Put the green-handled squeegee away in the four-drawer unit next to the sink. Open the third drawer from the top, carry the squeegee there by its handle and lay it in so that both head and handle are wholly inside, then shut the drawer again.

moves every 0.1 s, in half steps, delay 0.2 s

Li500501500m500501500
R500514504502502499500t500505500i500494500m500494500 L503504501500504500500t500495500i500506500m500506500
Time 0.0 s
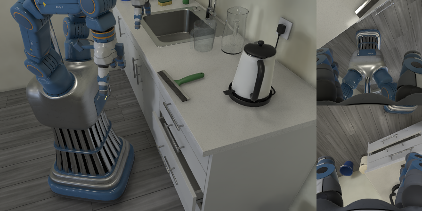C540 R459604412500600500517500599115t500428616i515570617m485570617e397570453 L478599510500600500483500401114t500572616i515429617m485429617e423566560

R502536511505506497500t500511500i500488500m500488500 L509510499502512499500t500488500i500512500m500512500
R505560516510508494500t500511500i500489500m500489500 L515516498502522499500t500488500i500511500m500511500
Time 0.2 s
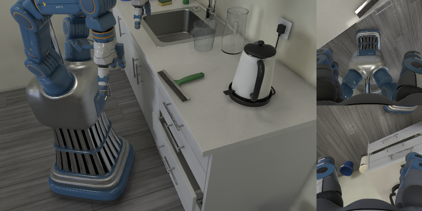C540 R459605413500600501518499598115t500429616i515569618m485569618e396570453 L478599510500600500482500402114t500571616i515432618m485432618e423566560

R507580522514512492500t500510499i500490499m500490499 L518520496502530499500t500490499i500510499m500510499
R509594525515514490500t500510499i500490499m500490499 L521524496504534500500t500490499i500510499m500510499
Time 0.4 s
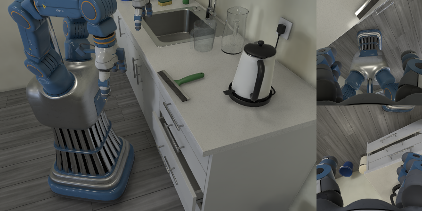C540 R460612414503600504520495598100t500437617i515560618m485560618e394569453 L480601510500600501474501403100t500562617i515440618m485440618e424567559

R508598528516514488500t500511500i500489500m500489500 L524526497504534500500t500489500i500511500m500511500
R508600528516514488500t500511500i500488500m500488500 L524526497502534499500t500488500i500512500m500512500
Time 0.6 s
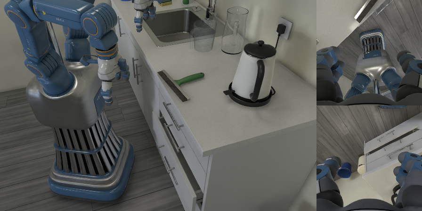C540 R461622417506599510526489596089t500443616i515555618m485555618e392568453 L482604509501600502461502408089t500557616i515445617m485445617e426569558

R508598528515516490500t500512500i500488500m500488500 L521528496502536499500t500488500i500512500m500512500
R508598528515516490500t500511500i500488500m500488500 L524526497503536498500t500488500i500511500m500511500
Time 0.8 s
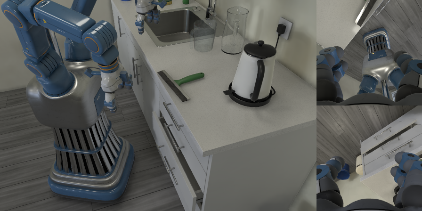C540 R462634420511598515530482594077t500449616i515549618m485549618e391568452 L485607509501600503450503414076t500550616i515452617m485452617e428570557

R510600527517514489500t500512500i500488500m500488500 L524526497503536498500t500497500i500502500m500502500
R510600527516514488500t500512500i500488500m500488500 L523526495503536498500t500491498i500508499m500508499
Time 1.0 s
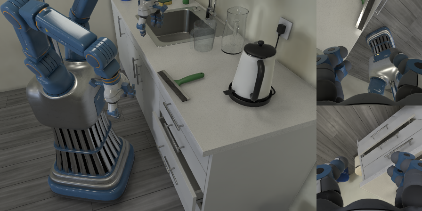C540 R463645423516597520535475590063t500456616i515542618m485542618e391569451 L488610508502600504438505422063t500543616i515458617m485458617e430572556

R508598528514514489500t500512500i500487500m500487500 L523526495504534500500t500499500i500501500m500501500
R508598528515514490500t500503499i500497499m500497499 L524528497504534500500t500492499i500506499m500506499
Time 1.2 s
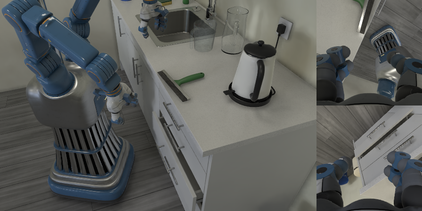C540 R464656426521594525539468586050t500462616i515535618m485535618e393572449 L490613508504600505427506431058t500541616i515460617m485460617e432573556

R508600528517514489500t500509497i500493498m500493498 L524528497503536498500t500500501i500500501m500500501
R508600528516514488500t500505500i500496500m500496500 L524526497502536499500t500495499i500505499m500505499
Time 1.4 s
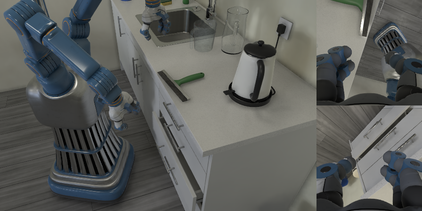C540 R465668430526592530542462582040t500468616i515530618m485530618e395575445 L493616507504600506419507442054t500538616i515462617m485462617e434575554

R507598526514516489500t500506498i500495499m500495499 L522524498502536499500t500502500i500500501m500500501
R510598527515516490500t500500501i500499501m500499501 L523526495503536498500
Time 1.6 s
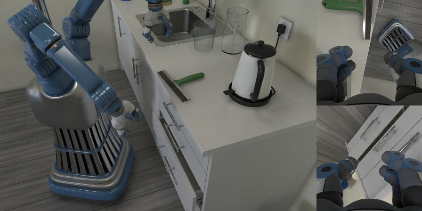C540 R466679433532589534545455577034t500471615i515528617m485528617e397579441 L496619507506600507412508454051t500537616i515463617m485463617e435577554

R510600527517514489500t500502499i500498499m500498499 L523528495504534500500i500499500m500499500
R508600528516514488500t500507498i500494498m500494498 L523526495504534500500
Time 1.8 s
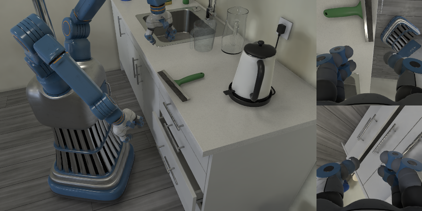C540 R467690436537585537548449571031t500473615i515526617m485526617e400586436 L498622507507600507406509467051t500537615i515464618m485464618e437578553

R508598528514514489500t500501500i500499500m500499500 L524526497503536498500
R508598528515514490500t500503499i500497499m500497499 L522526498502536499500
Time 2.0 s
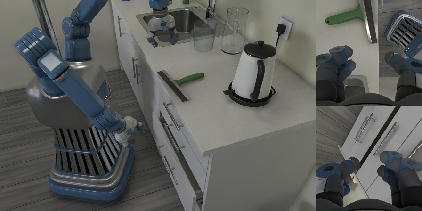C540 R468702439543581540549442565028t500474614i515525616m485525616e400595429 L501625506508599508402509480052t500538616i515464617m485464617e439581552

R510600527516516488500t500496502i500503501m500503501 L522526498502534499500
R510600527516516488500 L524526497503534498500
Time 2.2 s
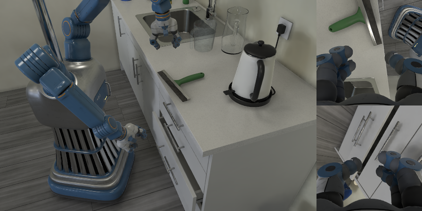C540 R469713442547577542550437559025t500476614i515524616m485524616e400607422 L504628506509599507401510494052t500538616i515464617m485464617e440582552

R507598526516514488500 L523526495503536498500
R511598529516514488500 L523526495503536498500
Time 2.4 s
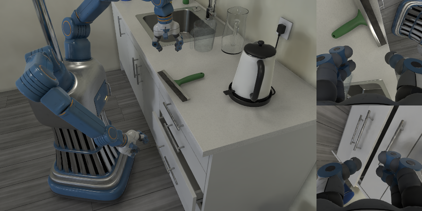C540 R470724445553572544551431551028t500474615i515525617m485525617e397622417 L507631505511599507401511507052t500538616i515463617m485463617e442584552

R514600529515516490500e472642494 L524526497504536500500
R519598531517516489500e480640510 L524528497503536501500
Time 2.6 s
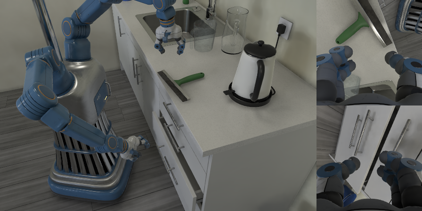C540 R471735448559567545550426544031t500473616i515526617m485526617e393638414 L509634505513599507403511522052t500538616i515463617m485463617e444586551

R526594534516516488500e484638524 L524526497502534499500
R535588537516516488500e493632538 L522526498503534498500
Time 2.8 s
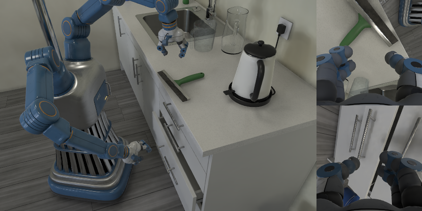C540 R473746452564562546550421536031t500472616i515526617m485526617e391653415 L512637504513599506407510535052t500538616i515463617m485463617e446589551

R548580539516516488500 L524524497503536498500
R552570538514514489500 L524526497503536498500
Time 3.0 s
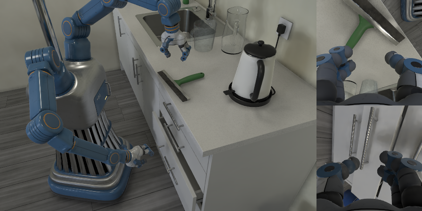C540 R477756456569556545549417528031t500472616i515526617m485526617e390668419 L515640504515599506413510547052t500538616i515463617m485463617e447591550

R551554537514512492500 L524528497503534498500
R547536530508510495500 L524528497504534500500
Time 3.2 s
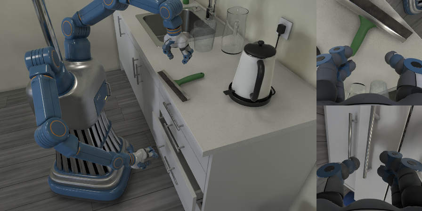C540 R483765460574550545546414520031t500472616i515526617m485526617e392679425 L517643504516599505420510559052t500538616i515463617m485463617e449594550

R541526524 L524526497503536501500
R535520518501502497500 L521526496502536499500
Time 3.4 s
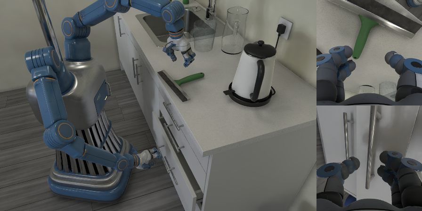C540 R488769464577547544545412515031t500472616i515526617m485526617e396686431 L520647503517598504429509570052t500538616i515463617m485463617e450597549

R528516515 L522524498503534498500
R516508511500500500500 L520522497503530498500
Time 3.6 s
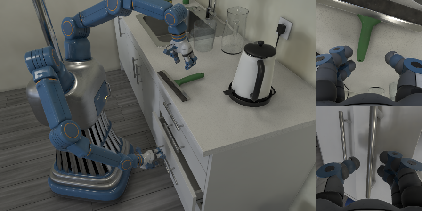C540 R492772466577546543545412514031t500472616i515526617m485526617e399689435 L523650503517598503439509579052t500538616i515463617m485463617e452600549

R507502503 L517520497502526499500
L513514499502520499500
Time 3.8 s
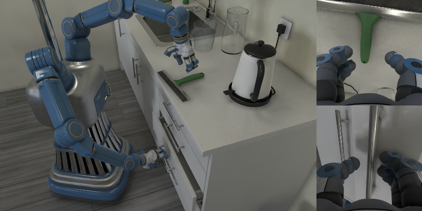C540 R494773467578546543544412514031t500472616i515526617m485526617e402690437 L525652502518598502449508586052t500538616i515463617m485463617e453603548

L509510499502514499500
L503504498500508500500
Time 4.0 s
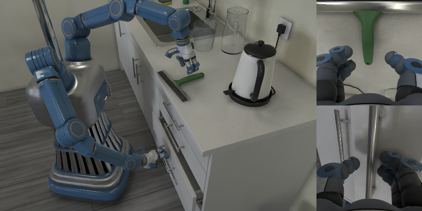C540 R495773467577546543545412514031t500472616i515526617m485526617e402690437 L527654502519598501457507590052t500538616i515463617m485463617e454605547

hold
L500498500
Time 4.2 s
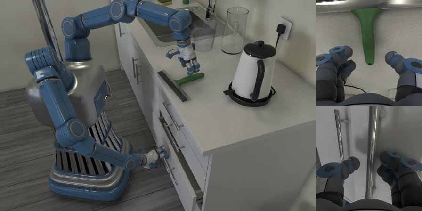C540 R495773467577546543545412514031t500472616i515526617m485526617e402690437 L527655502519598501460507591052t500538616i515463617m485463617e454606547

hold
Rt500501500
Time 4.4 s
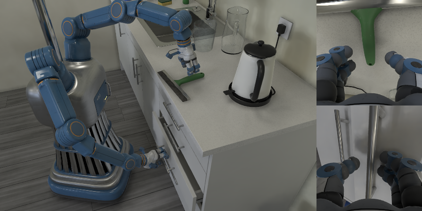C540 R495773467577546543545412514031t500472616i515526617m485526617e402690437 L528655502519598500460507591052t500538616i515463617m485463617e455606547

Rt500505500i500496501m500496501 L500508500t500496500i500505500m500505500
L503520501
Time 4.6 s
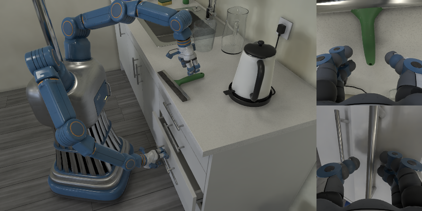C540 R495773467577546543545412514031t500472616i515526617m485526617e402690437 L528655502519598500460507591052t500538616i515463617m485463617e455607547

Rt500505500i500495500m500495500 L504530500500498500500t500496500
Rt500505500i500494500m500494500 L506538499t500499500i500501500m500501500
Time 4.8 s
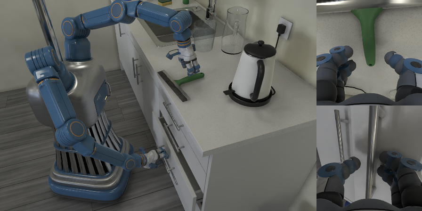C540 R495773467577546543545412514026t500475616i515524618m485524618e402690437 L528657502519598500460507591047t500536616i515466617m485466617e455607547

Rt500505500i500494500m500494500 L506540499500498500500t500495499i500504499m500504499
Rt500505500i500494500m500494500 L504534500t500498500i500501500m500501500
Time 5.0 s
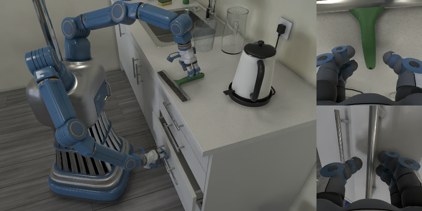C540 R495773467577546543545412514021t500478616i515522618m485522618e402690437 L529661502519598500459507591044t500535615i515468617m485468617e456609547

Rt500505500i500494500m500494500 L502524499t500497499i500503499m500503499
Rt500505500i500493501m500493501 L502518499t500493498i500506498m500506498
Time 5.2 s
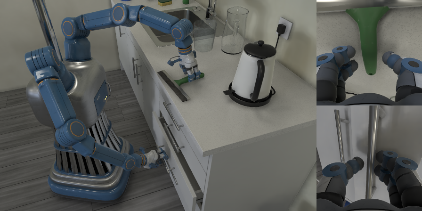C540 R495773467577546543545412514015t500481616i515518618m485518618e402690437 L529665502519598501459507591041t500533615i515469617m485469617e456611546

Rt500506500i500492502m500492502 L502512499t500499500i500501500m500501500
Rt500506500i500496501m500491501 Lt500497500i500502500m500502500
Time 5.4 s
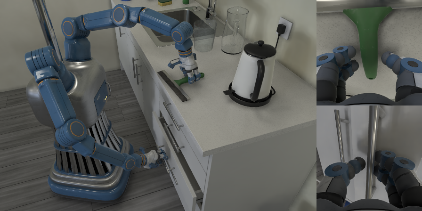C540 R495773467577546543545412514010t500484616i515516619m485516619e402690437 L529667502518598501459507591037t500531615i515471616m485471616e456612546

Rt500506500i500499497 Lt500504502i500497501m500497501
Rt500504497i500493496m500495497 Lt500505502i500497501m500497501
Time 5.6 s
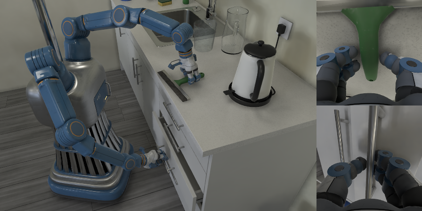C540 R494773467577546543545412514005t500486617i515514621m485513621e402689437 L530668502519598501459507591035t500529614i515472616m485472616e457612546

Rt500510492i500487494m500490494 Lt500504502i500498501m500498501
R489500497t500515487i500482491m500485490 Lt500498502i500503501m500503501
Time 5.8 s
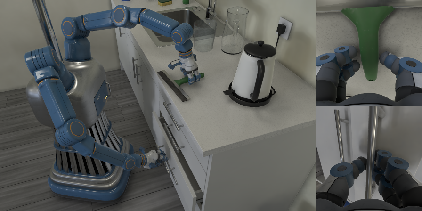C540 R495773467577546543545412514003t500487617i515514620m485511621e402690437 L530668501519598501459507591036t500529615i515470617m485470617e456612546

R473498491t500516487i500481490m500486491 Lt500497501
R454498484m500487493 Lt500496501i500505500m500505500
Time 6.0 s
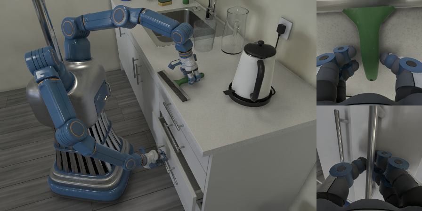C540 R494773467578546543545412514000t500488615i515512620m484509619e401690437 L530668501518598501459507591036t500529615i515470617m485470617e456612546

R443498481t500515489i500484491m500489494 Lt500495500i500506500m500506500
R429498476 Lt500495500i500506500m500506500
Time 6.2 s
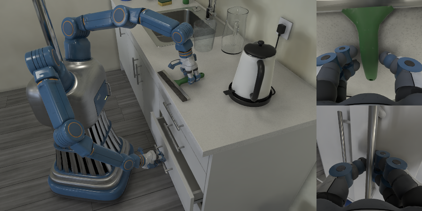C540 R490773466578546543545412514000t500488615i515511620m484507618e398689435 L529667502518598501458507591032t500528616i515473618m485473618e456612546

R411498471 Lt500495500i500505500m500505500
R400498468 Lt500499499i500501499m500501499
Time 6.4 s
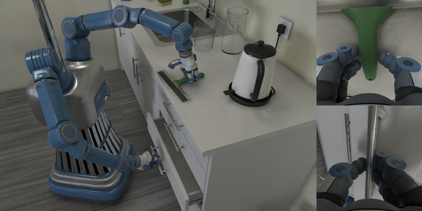C540 R483773463578546543545412514000t500488615i515511620m484508619e391689432 L529667502518598501458507591027t500526616i515475618m485475618e456612546

R399500466 Lt500492496i500506497m500506497
R399500466 Lt500486492i500511494m500511494
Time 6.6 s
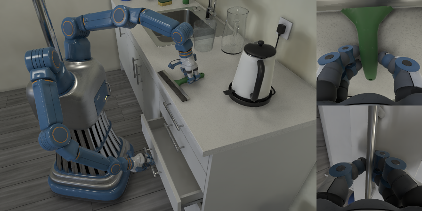C540 R473773460578546543545412514000t500488615i515511620m484508619e382688428 L529667502518598501459507591027t500525616i515476618m485476618e456612546

R399500466 Lt500483491i500514493m500514493
R402500467e423482489 L493490497
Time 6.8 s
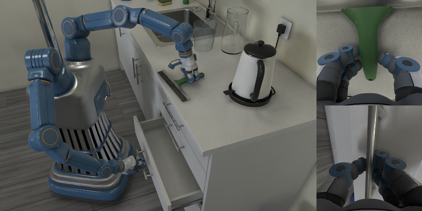C540 R462773457578546543544412514000t500488615i515511620m484508619e374686426 L530668502518598501459507591025t500524615i515477617m485476617e456612546

R404500468e423484494 L485468498
R411500471 L462448493t500487494i500511495m500512495
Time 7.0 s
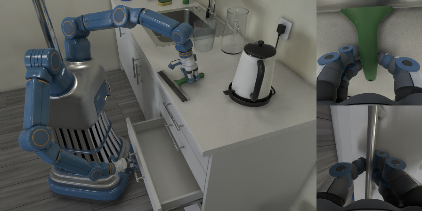C540 R452773453578546543544412514000t500488615i515510620m484508619e366684425 L529667502518598501459507591024t500524615i515477617m485477617e456611546

R423500475 L435442486500502500500t500486493i500513494m500513494
R441500480 L415456477500506500500t500485492m500514494
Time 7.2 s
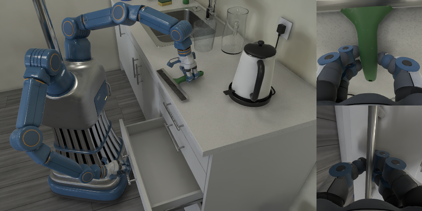C540 R443773450578546543545412514000t500488615i515510620m485508619e359683424 L526662501519598501459507591024t500524615i515477617m485477617e454605548

R458500486 L405482469500506500500
R476500491 L401498465500506500500e465442512
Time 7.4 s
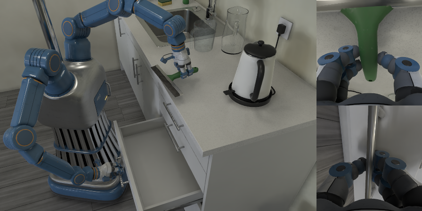C540 R436773448578546543544412514000t500488615i515510620m485508619e355681424 L516657498519598500461507592024t500524615i515477617m485477617e450595551

L398502465501506502500
L398502465501508502500
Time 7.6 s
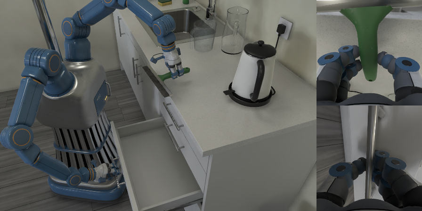C540 R434773447578546543544412514000t500488615i515510620m485508619e353681424 L505657495519598500463507592024t500524615i515477617m485477617e446588552

Ri501484490m500490494 L401502465500508500500
L410502469498506501500
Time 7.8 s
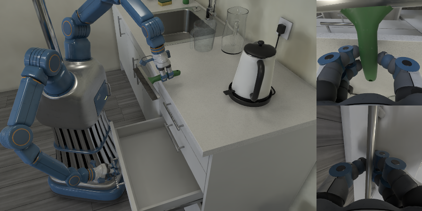C540 R434773447578546543544412514000t500488615i515510620m485508619e353681424 L494657491519598500465507594024t500524615i515477617m485477617e442583552

L423502475499504503500
L442502479501504502500
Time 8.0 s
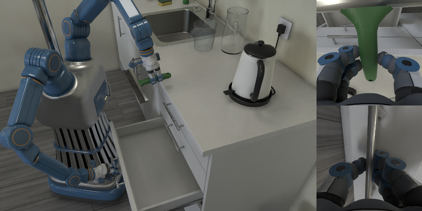C540 R434773447578546543544412514000t500488615i515510620m485507618e354681424 L484658487519598499468507594024t500524615i515477617m485477617e438580552

L460500485
L476498491
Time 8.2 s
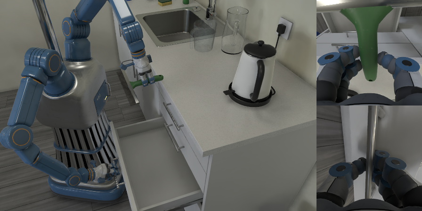C540 R434773447578546543544412514000t500488615i515510620m485507618e354681424 L477658485519598499469507595024t500524615i515477617m485477617e435578551

hold
hold
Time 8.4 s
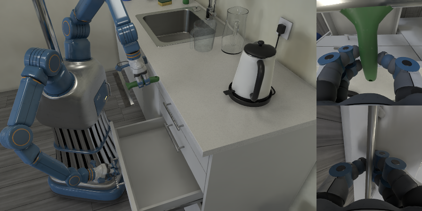C540 R434773447578546543544412514000t500488615i515510620m485507618e354681424 L474658484519598499469507595024t500524615i515477617m485477617e434578550

Ri501485491m500492495 L500502500498502501500
Rt500508495i500492496m500496498 L498522501
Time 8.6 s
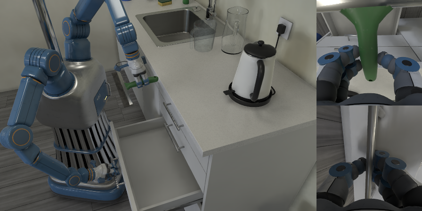C540 R434773447578546543545412514000t500488615i515510620m485507618e353681424 L474658484519598499469507595024t500524615i515477617m485477617e434578550

Rt500499500i500500499m500500499 L498544501
Ri500502498m500502498 L500568500
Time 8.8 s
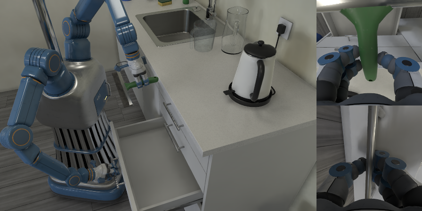C540 R434773447578546543545412514000t500488615i515510620m485508618e353681424 L474660484519598498470507595024t500524615i515477617m485477617e435578550

Rt500498500i500504499m500504499 L500584500
R497498499i500502498m500503498 L498594501
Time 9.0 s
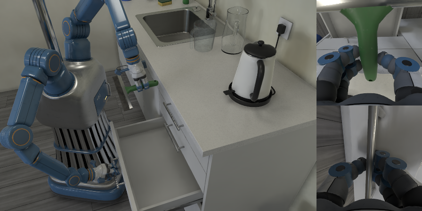C540 R434773447578546543545412514001t500487615i515512620m485509618e353681424 L474667483519598498470507595024t500524615i515477617m485477617e436580548

Rt500497499i500505499m500506500 L498598501
Rt500490500i500508498m500513501 L500598500
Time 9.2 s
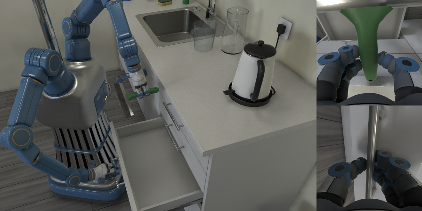C540 R433773447577546543545412514004t500486615i515514619m485511617e353680424 L474678484518598499470507595024t500524615i515477617m485477617e438584545

Rt500486500i500512498m500515499 L500598500
Rt500490501i500509499m500510500 L500598500
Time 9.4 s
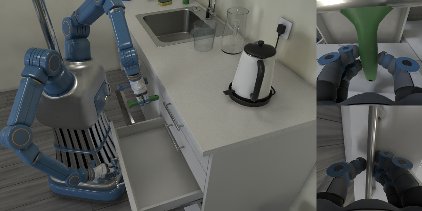C540 R433773447577546543545412514010t500483615i515517618m485515617e353680424 L474690484518598499470507595024t500524615i515477617m485477617e440589541

Rt500495501i500505500 L498598501
L498596501e515560467
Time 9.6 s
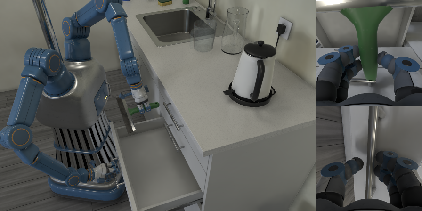C540 R433773447577546543545412514025t500475615i515523617m485523617e353680424 L474701484518598499470507595024t500524615i515477617m485477617e442595537

L499596498500500500500e513566468
R500500500 L500598500e510570468
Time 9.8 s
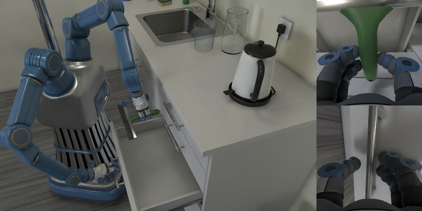C540 R433773447577546543545412514028t500474616i515524617m485524617e353680424 L474712484518598499470507595024t500524615i515477617m485477617e443602533

L498598501e507572470
L498598501e505578471
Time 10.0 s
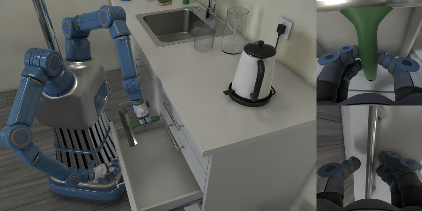C540 R433773447577546543545412514028t500474616i515524617m485525617e353680424 L474723483518598499470507595024t500524615i515477617m485477617e445610529

L498598501e501578476
L501596502e502584480
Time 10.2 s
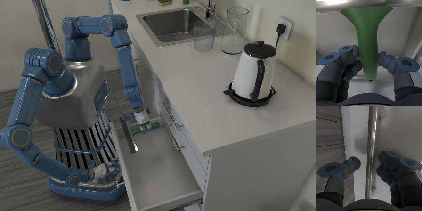C540 R433773447577546543545412514028t500473616i515525617m485525617e353680424 L474734483518598499470507595024t500524615i515477617m485477617e445619526

L500596500e501588487
L500596500
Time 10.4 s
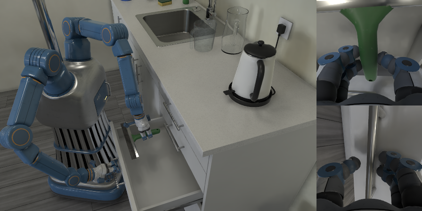C540 R433773447577546543545412514028t500473616i515525617m485525617e353680424 L474746484518598499470507595024t500524615i515477617m485477617e445628524

L500592500
L498580501
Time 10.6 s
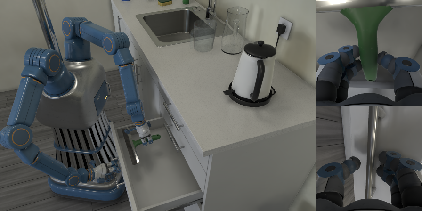C540 R433773447577546543545412514028t500473616i515525617m485525617e353680424 L474757483518598499470507595024t500524615i515477617m485477617e445639523

L498564501
L500546500
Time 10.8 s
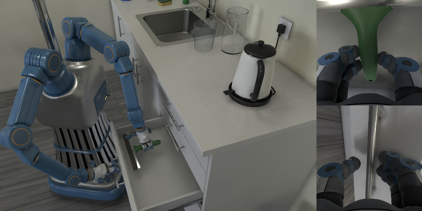C540 R433773447577546543545412514028t500473616i515525617m485525617e353680424 L474766484518598499470507595024t500524615i515477617m484477617e444648523

L500534500
L500526500
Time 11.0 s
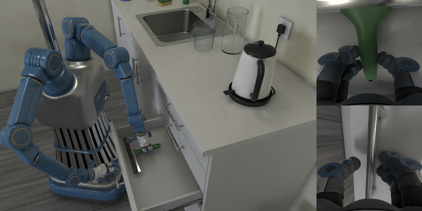C540 R433773447577546543545412514028t500473616i515525617m485525617e353680424 L474772484518598499470507595024t500524615i515477617m484477617e443655523

L500522500i500514493m501514493
hold
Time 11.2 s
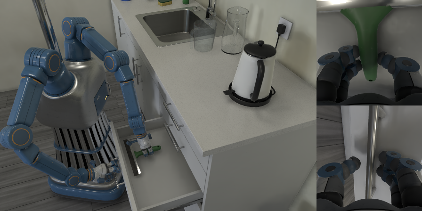C540 R433773447577546543545412514028t500473616i515525617m485525617e353680424 L474775484518598499470507595024t500524615i515477617m484477617e443659524

hold
hold
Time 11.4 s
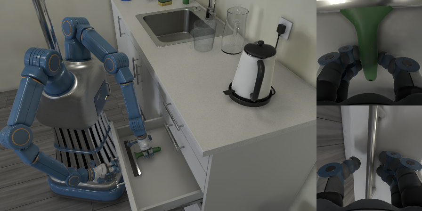C540 R433773447577546543545412514028t500473616i515525617m485525617e353680424 L474776484518598499470507595024t500524615i515477617m485477617e442660524

Lt500492496i500507497m500507497
Lt500499500i500501500m500501500
Lt500501500i500499500m500499500
Lt500502500i500499500m500499500
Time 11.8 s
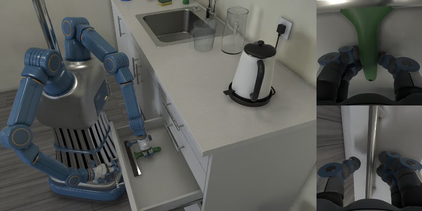C540 R433773447577546543545412514028t500473616i515525617m485525617e353680424 L474776484518598499470507595025t500524615i515477617m485477617e442660524

L498502501t500502500i500498500m500498500
L498498501t500503500i500498500m500498500
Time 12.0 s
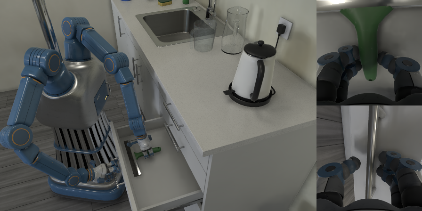C540 R433773447577546543545412514028t500473616i515525617m485525617e353680424 L474776483518598498470507595027t500525615i515475618m485475618e442660524

L498480501t500510501i500491500m500491500
L500456500t500517500i500485499m500485499
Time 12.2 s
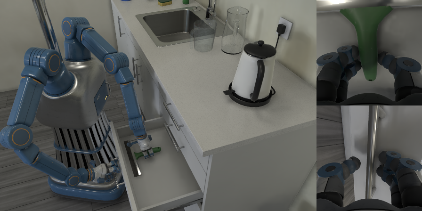C540 R433773447577546543545412514028t500473616i515525617m485525617e353680424 L474776484518598499470507595029t500526615i515474618m485474618e442660524

L500430500t500514501i500486500m500486500
R503500501 L499414503t500509500
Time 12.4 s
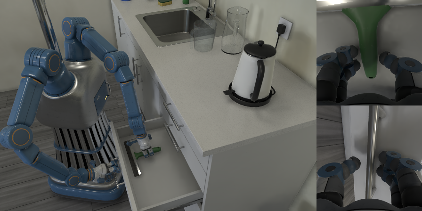C540 R433773447577546543545412514028t500473616i515525617m485525617e353680424 L474771483518598498470507595042t500533616i515468617m485468618e443654523

R523500507 L496404505i500495500
R547500515 L494402509m500498500
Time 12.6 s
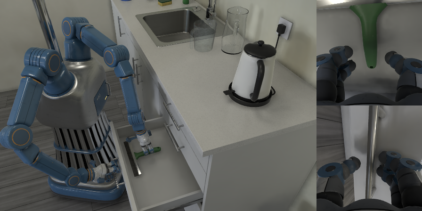C540 R433773447577546543545412514028t500473616i515525617m485525617e353680424 L474762484519598498470507595057t500541616i515461617m485461618e444644522

R572498526 L493402519
R598500536 L490406525
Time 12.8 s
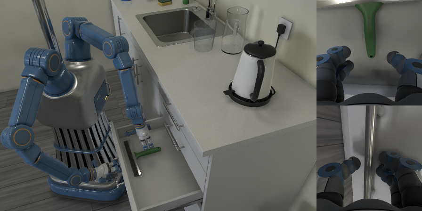C540 R438773448578546543544412514027t500473616i515525617m486522616e356681424 L473751485519598498470508595060t500542616i515459617m485459618e445632522

R609500538 L487410532
R609500538m499504502 L484412538e491406531
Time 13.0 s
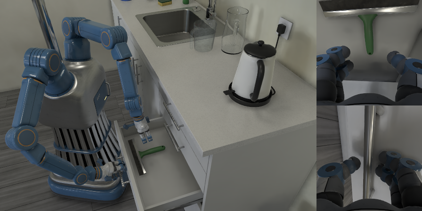C540 R447773451578546543544411514027t500473616i515525617m485522616e362684425 L472740487519598498470508595061t500542616i515459617m485459618e444621524

R608500537 L480414543e489410535
R609498538m499504502 L480420543e486418537
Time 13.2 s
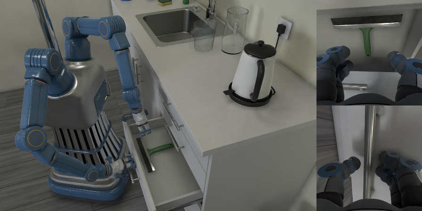C540 R459773455578546543544411514027t500473616i515525617m485523616e370687426 L470730491519598498470508595061t500542616i515459617m485459618e443610527

R609498538 L483432537e484432536
R606500538m499505502 L487444532e487448532
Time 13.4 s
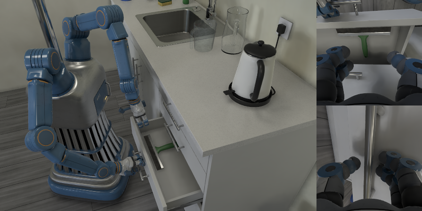C540 R470773459578546543544411514027t500473616i515525617m485522617e379689429 L468721496519598498470508595061t500542616i515459617m485459618e441600531

R605498536m499505502 L490460522e493462526
R602498535 L492474514
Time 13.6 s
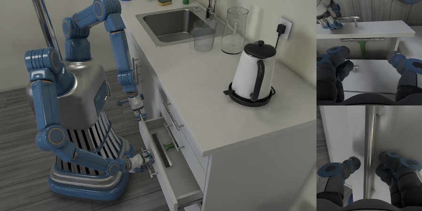C540 R482773462578546543544411514027t500473616i515525617m485523617e388691432 L466715500519598498470507595061t500542616i515459617m485459618e439594535

R590498531m499506502 L497488507
R574498527m498506502 L501496502
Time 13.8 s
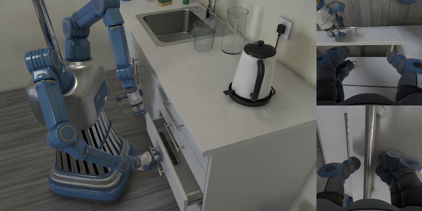C540 R493773466578546543544411514027t500473616i515525617m485523617e398691436 L465712502519598498470507595061t500542616i515459617m485459618e438591537

R555498520m499506502
R542498514m499506502
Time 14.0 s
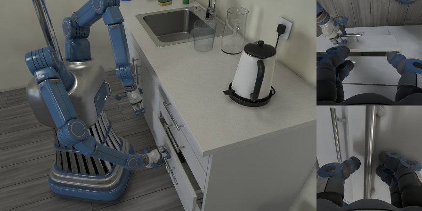C540 R501773469577546543545412514028t500473616i515525617m484523617e406692441 L466711502518598498470507595061t500542616i515459617m485459618e438591537

R532498510
R525498510
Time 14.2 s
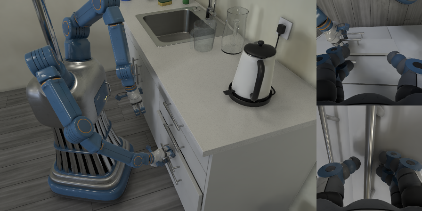C540 R505773470577546543545412514028t500473616i515525617m484524617e410692444 L466711502518598499470507595061t500542616i515459617m485459618e439591537

R515500505m500502500
R508500505m500502501
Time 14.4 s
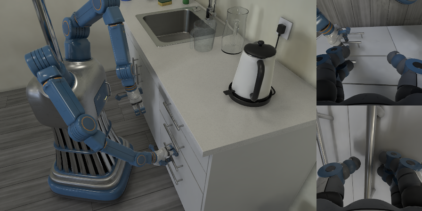C540 R508773471578546543545412514029t500473616i515525617m484525618e412692446 L466711502518598499470507595061t500542616i515459617m485459618e439591537

L500500500
hold
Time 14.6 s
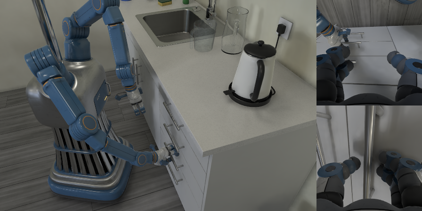C540 R508773471578546543544411514028t500473616i515525617m485524617e413692447 L465711502518598499470507595061t500542616i515459617m485459618e439591537

R499500503t500497500i500503501m499507502
R483494496t500492499i500509500m499514501
R463486486t500488499i500513500m500519500
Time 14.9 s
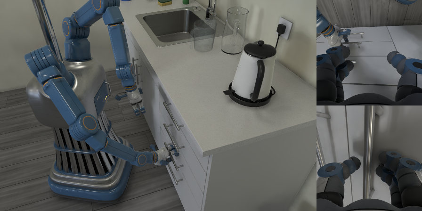C540 R508773471578546543544411514028t500473616i515525617m485523617e412692447 L465711502518598499470507595061t500542616i515459617m485459618e438591537

R439480470t500490500m500514500
R426476464m500506499
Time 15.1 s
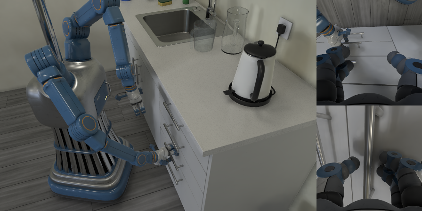C540 R506772470578546543544412514038t500469616i515529617m484530618e408691442 L466711502518598499470507595061t500542616i515459617m485459618e438591537

R429476466m500501500
R441478473m500499500
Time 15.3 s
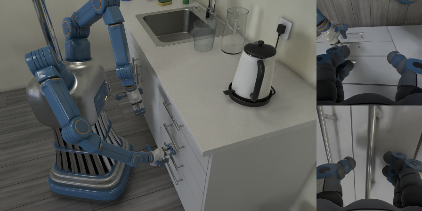C540 R499769467578546543545412514051t500463616i515535617m484539618e400689435 L465711502518598499470507595061t500542616i515459617m485459618e438591537

R456484483
R471490487e479484482
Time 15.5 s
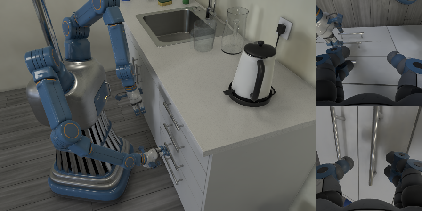C540 R491767463578546543545412514054t500461616i515537617m484539617e393687430 L465711502518598499470507595061t500542616i515459617m485459618e438591537

R486494492m500499500
R496498498
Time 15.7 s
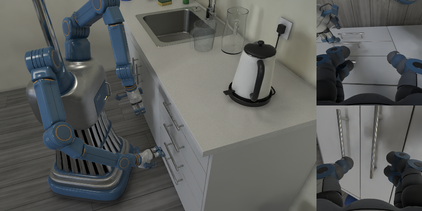C540 R487765462578546543545412514054t500461616i515538617m484538617e390685428 L465711502518598499470507595061t500542616i515459617m485459618e438591537

hold
hold
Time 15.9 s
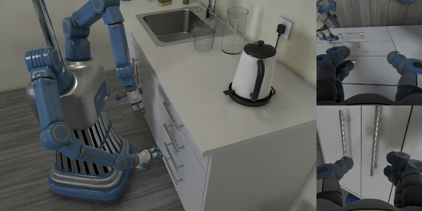C540 R486765461577546543545412514054t500461616i515538617m484538618e390685428 L465711502518598499470507595061t500542616i515459617m485459618e438591537

hold
hold
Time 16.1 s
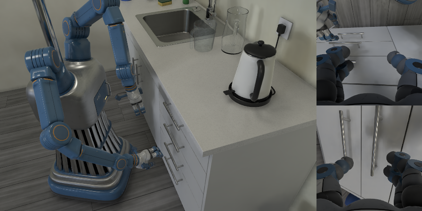C540 R486765461577546543545412514054t500461616i515538617m484538618e390685428 L465711502518598499470507595061t500542616i515459617m485459618e438591537

hold
hold
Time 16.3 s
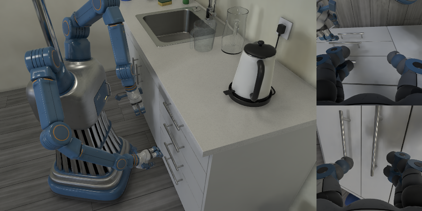C540 R486765461577546543545412514054t500461616i515538617m484538618e390685428 L465711502518598499470507595061t500542616i515459617m485459618e438591537

hold
hold
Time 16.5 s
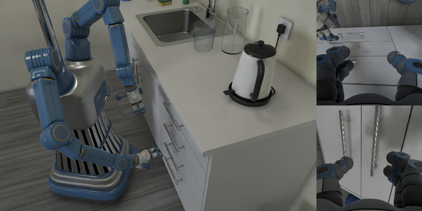C540 R486765461577546543545412514054t500461616i515538617m484538618e390685428 L465711502518598499470507595061t500542616i515459617m485459618e438591537

hold
hold
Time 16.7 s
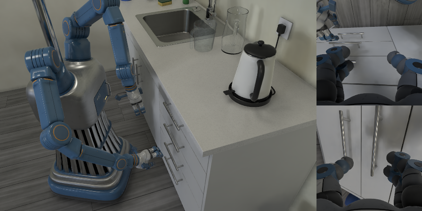C540 R486765461577546543545412514054t500461616i515538617m484538618e390685428 L465711502518598499470507595061t500542616i515459617m485459618e438591537

done
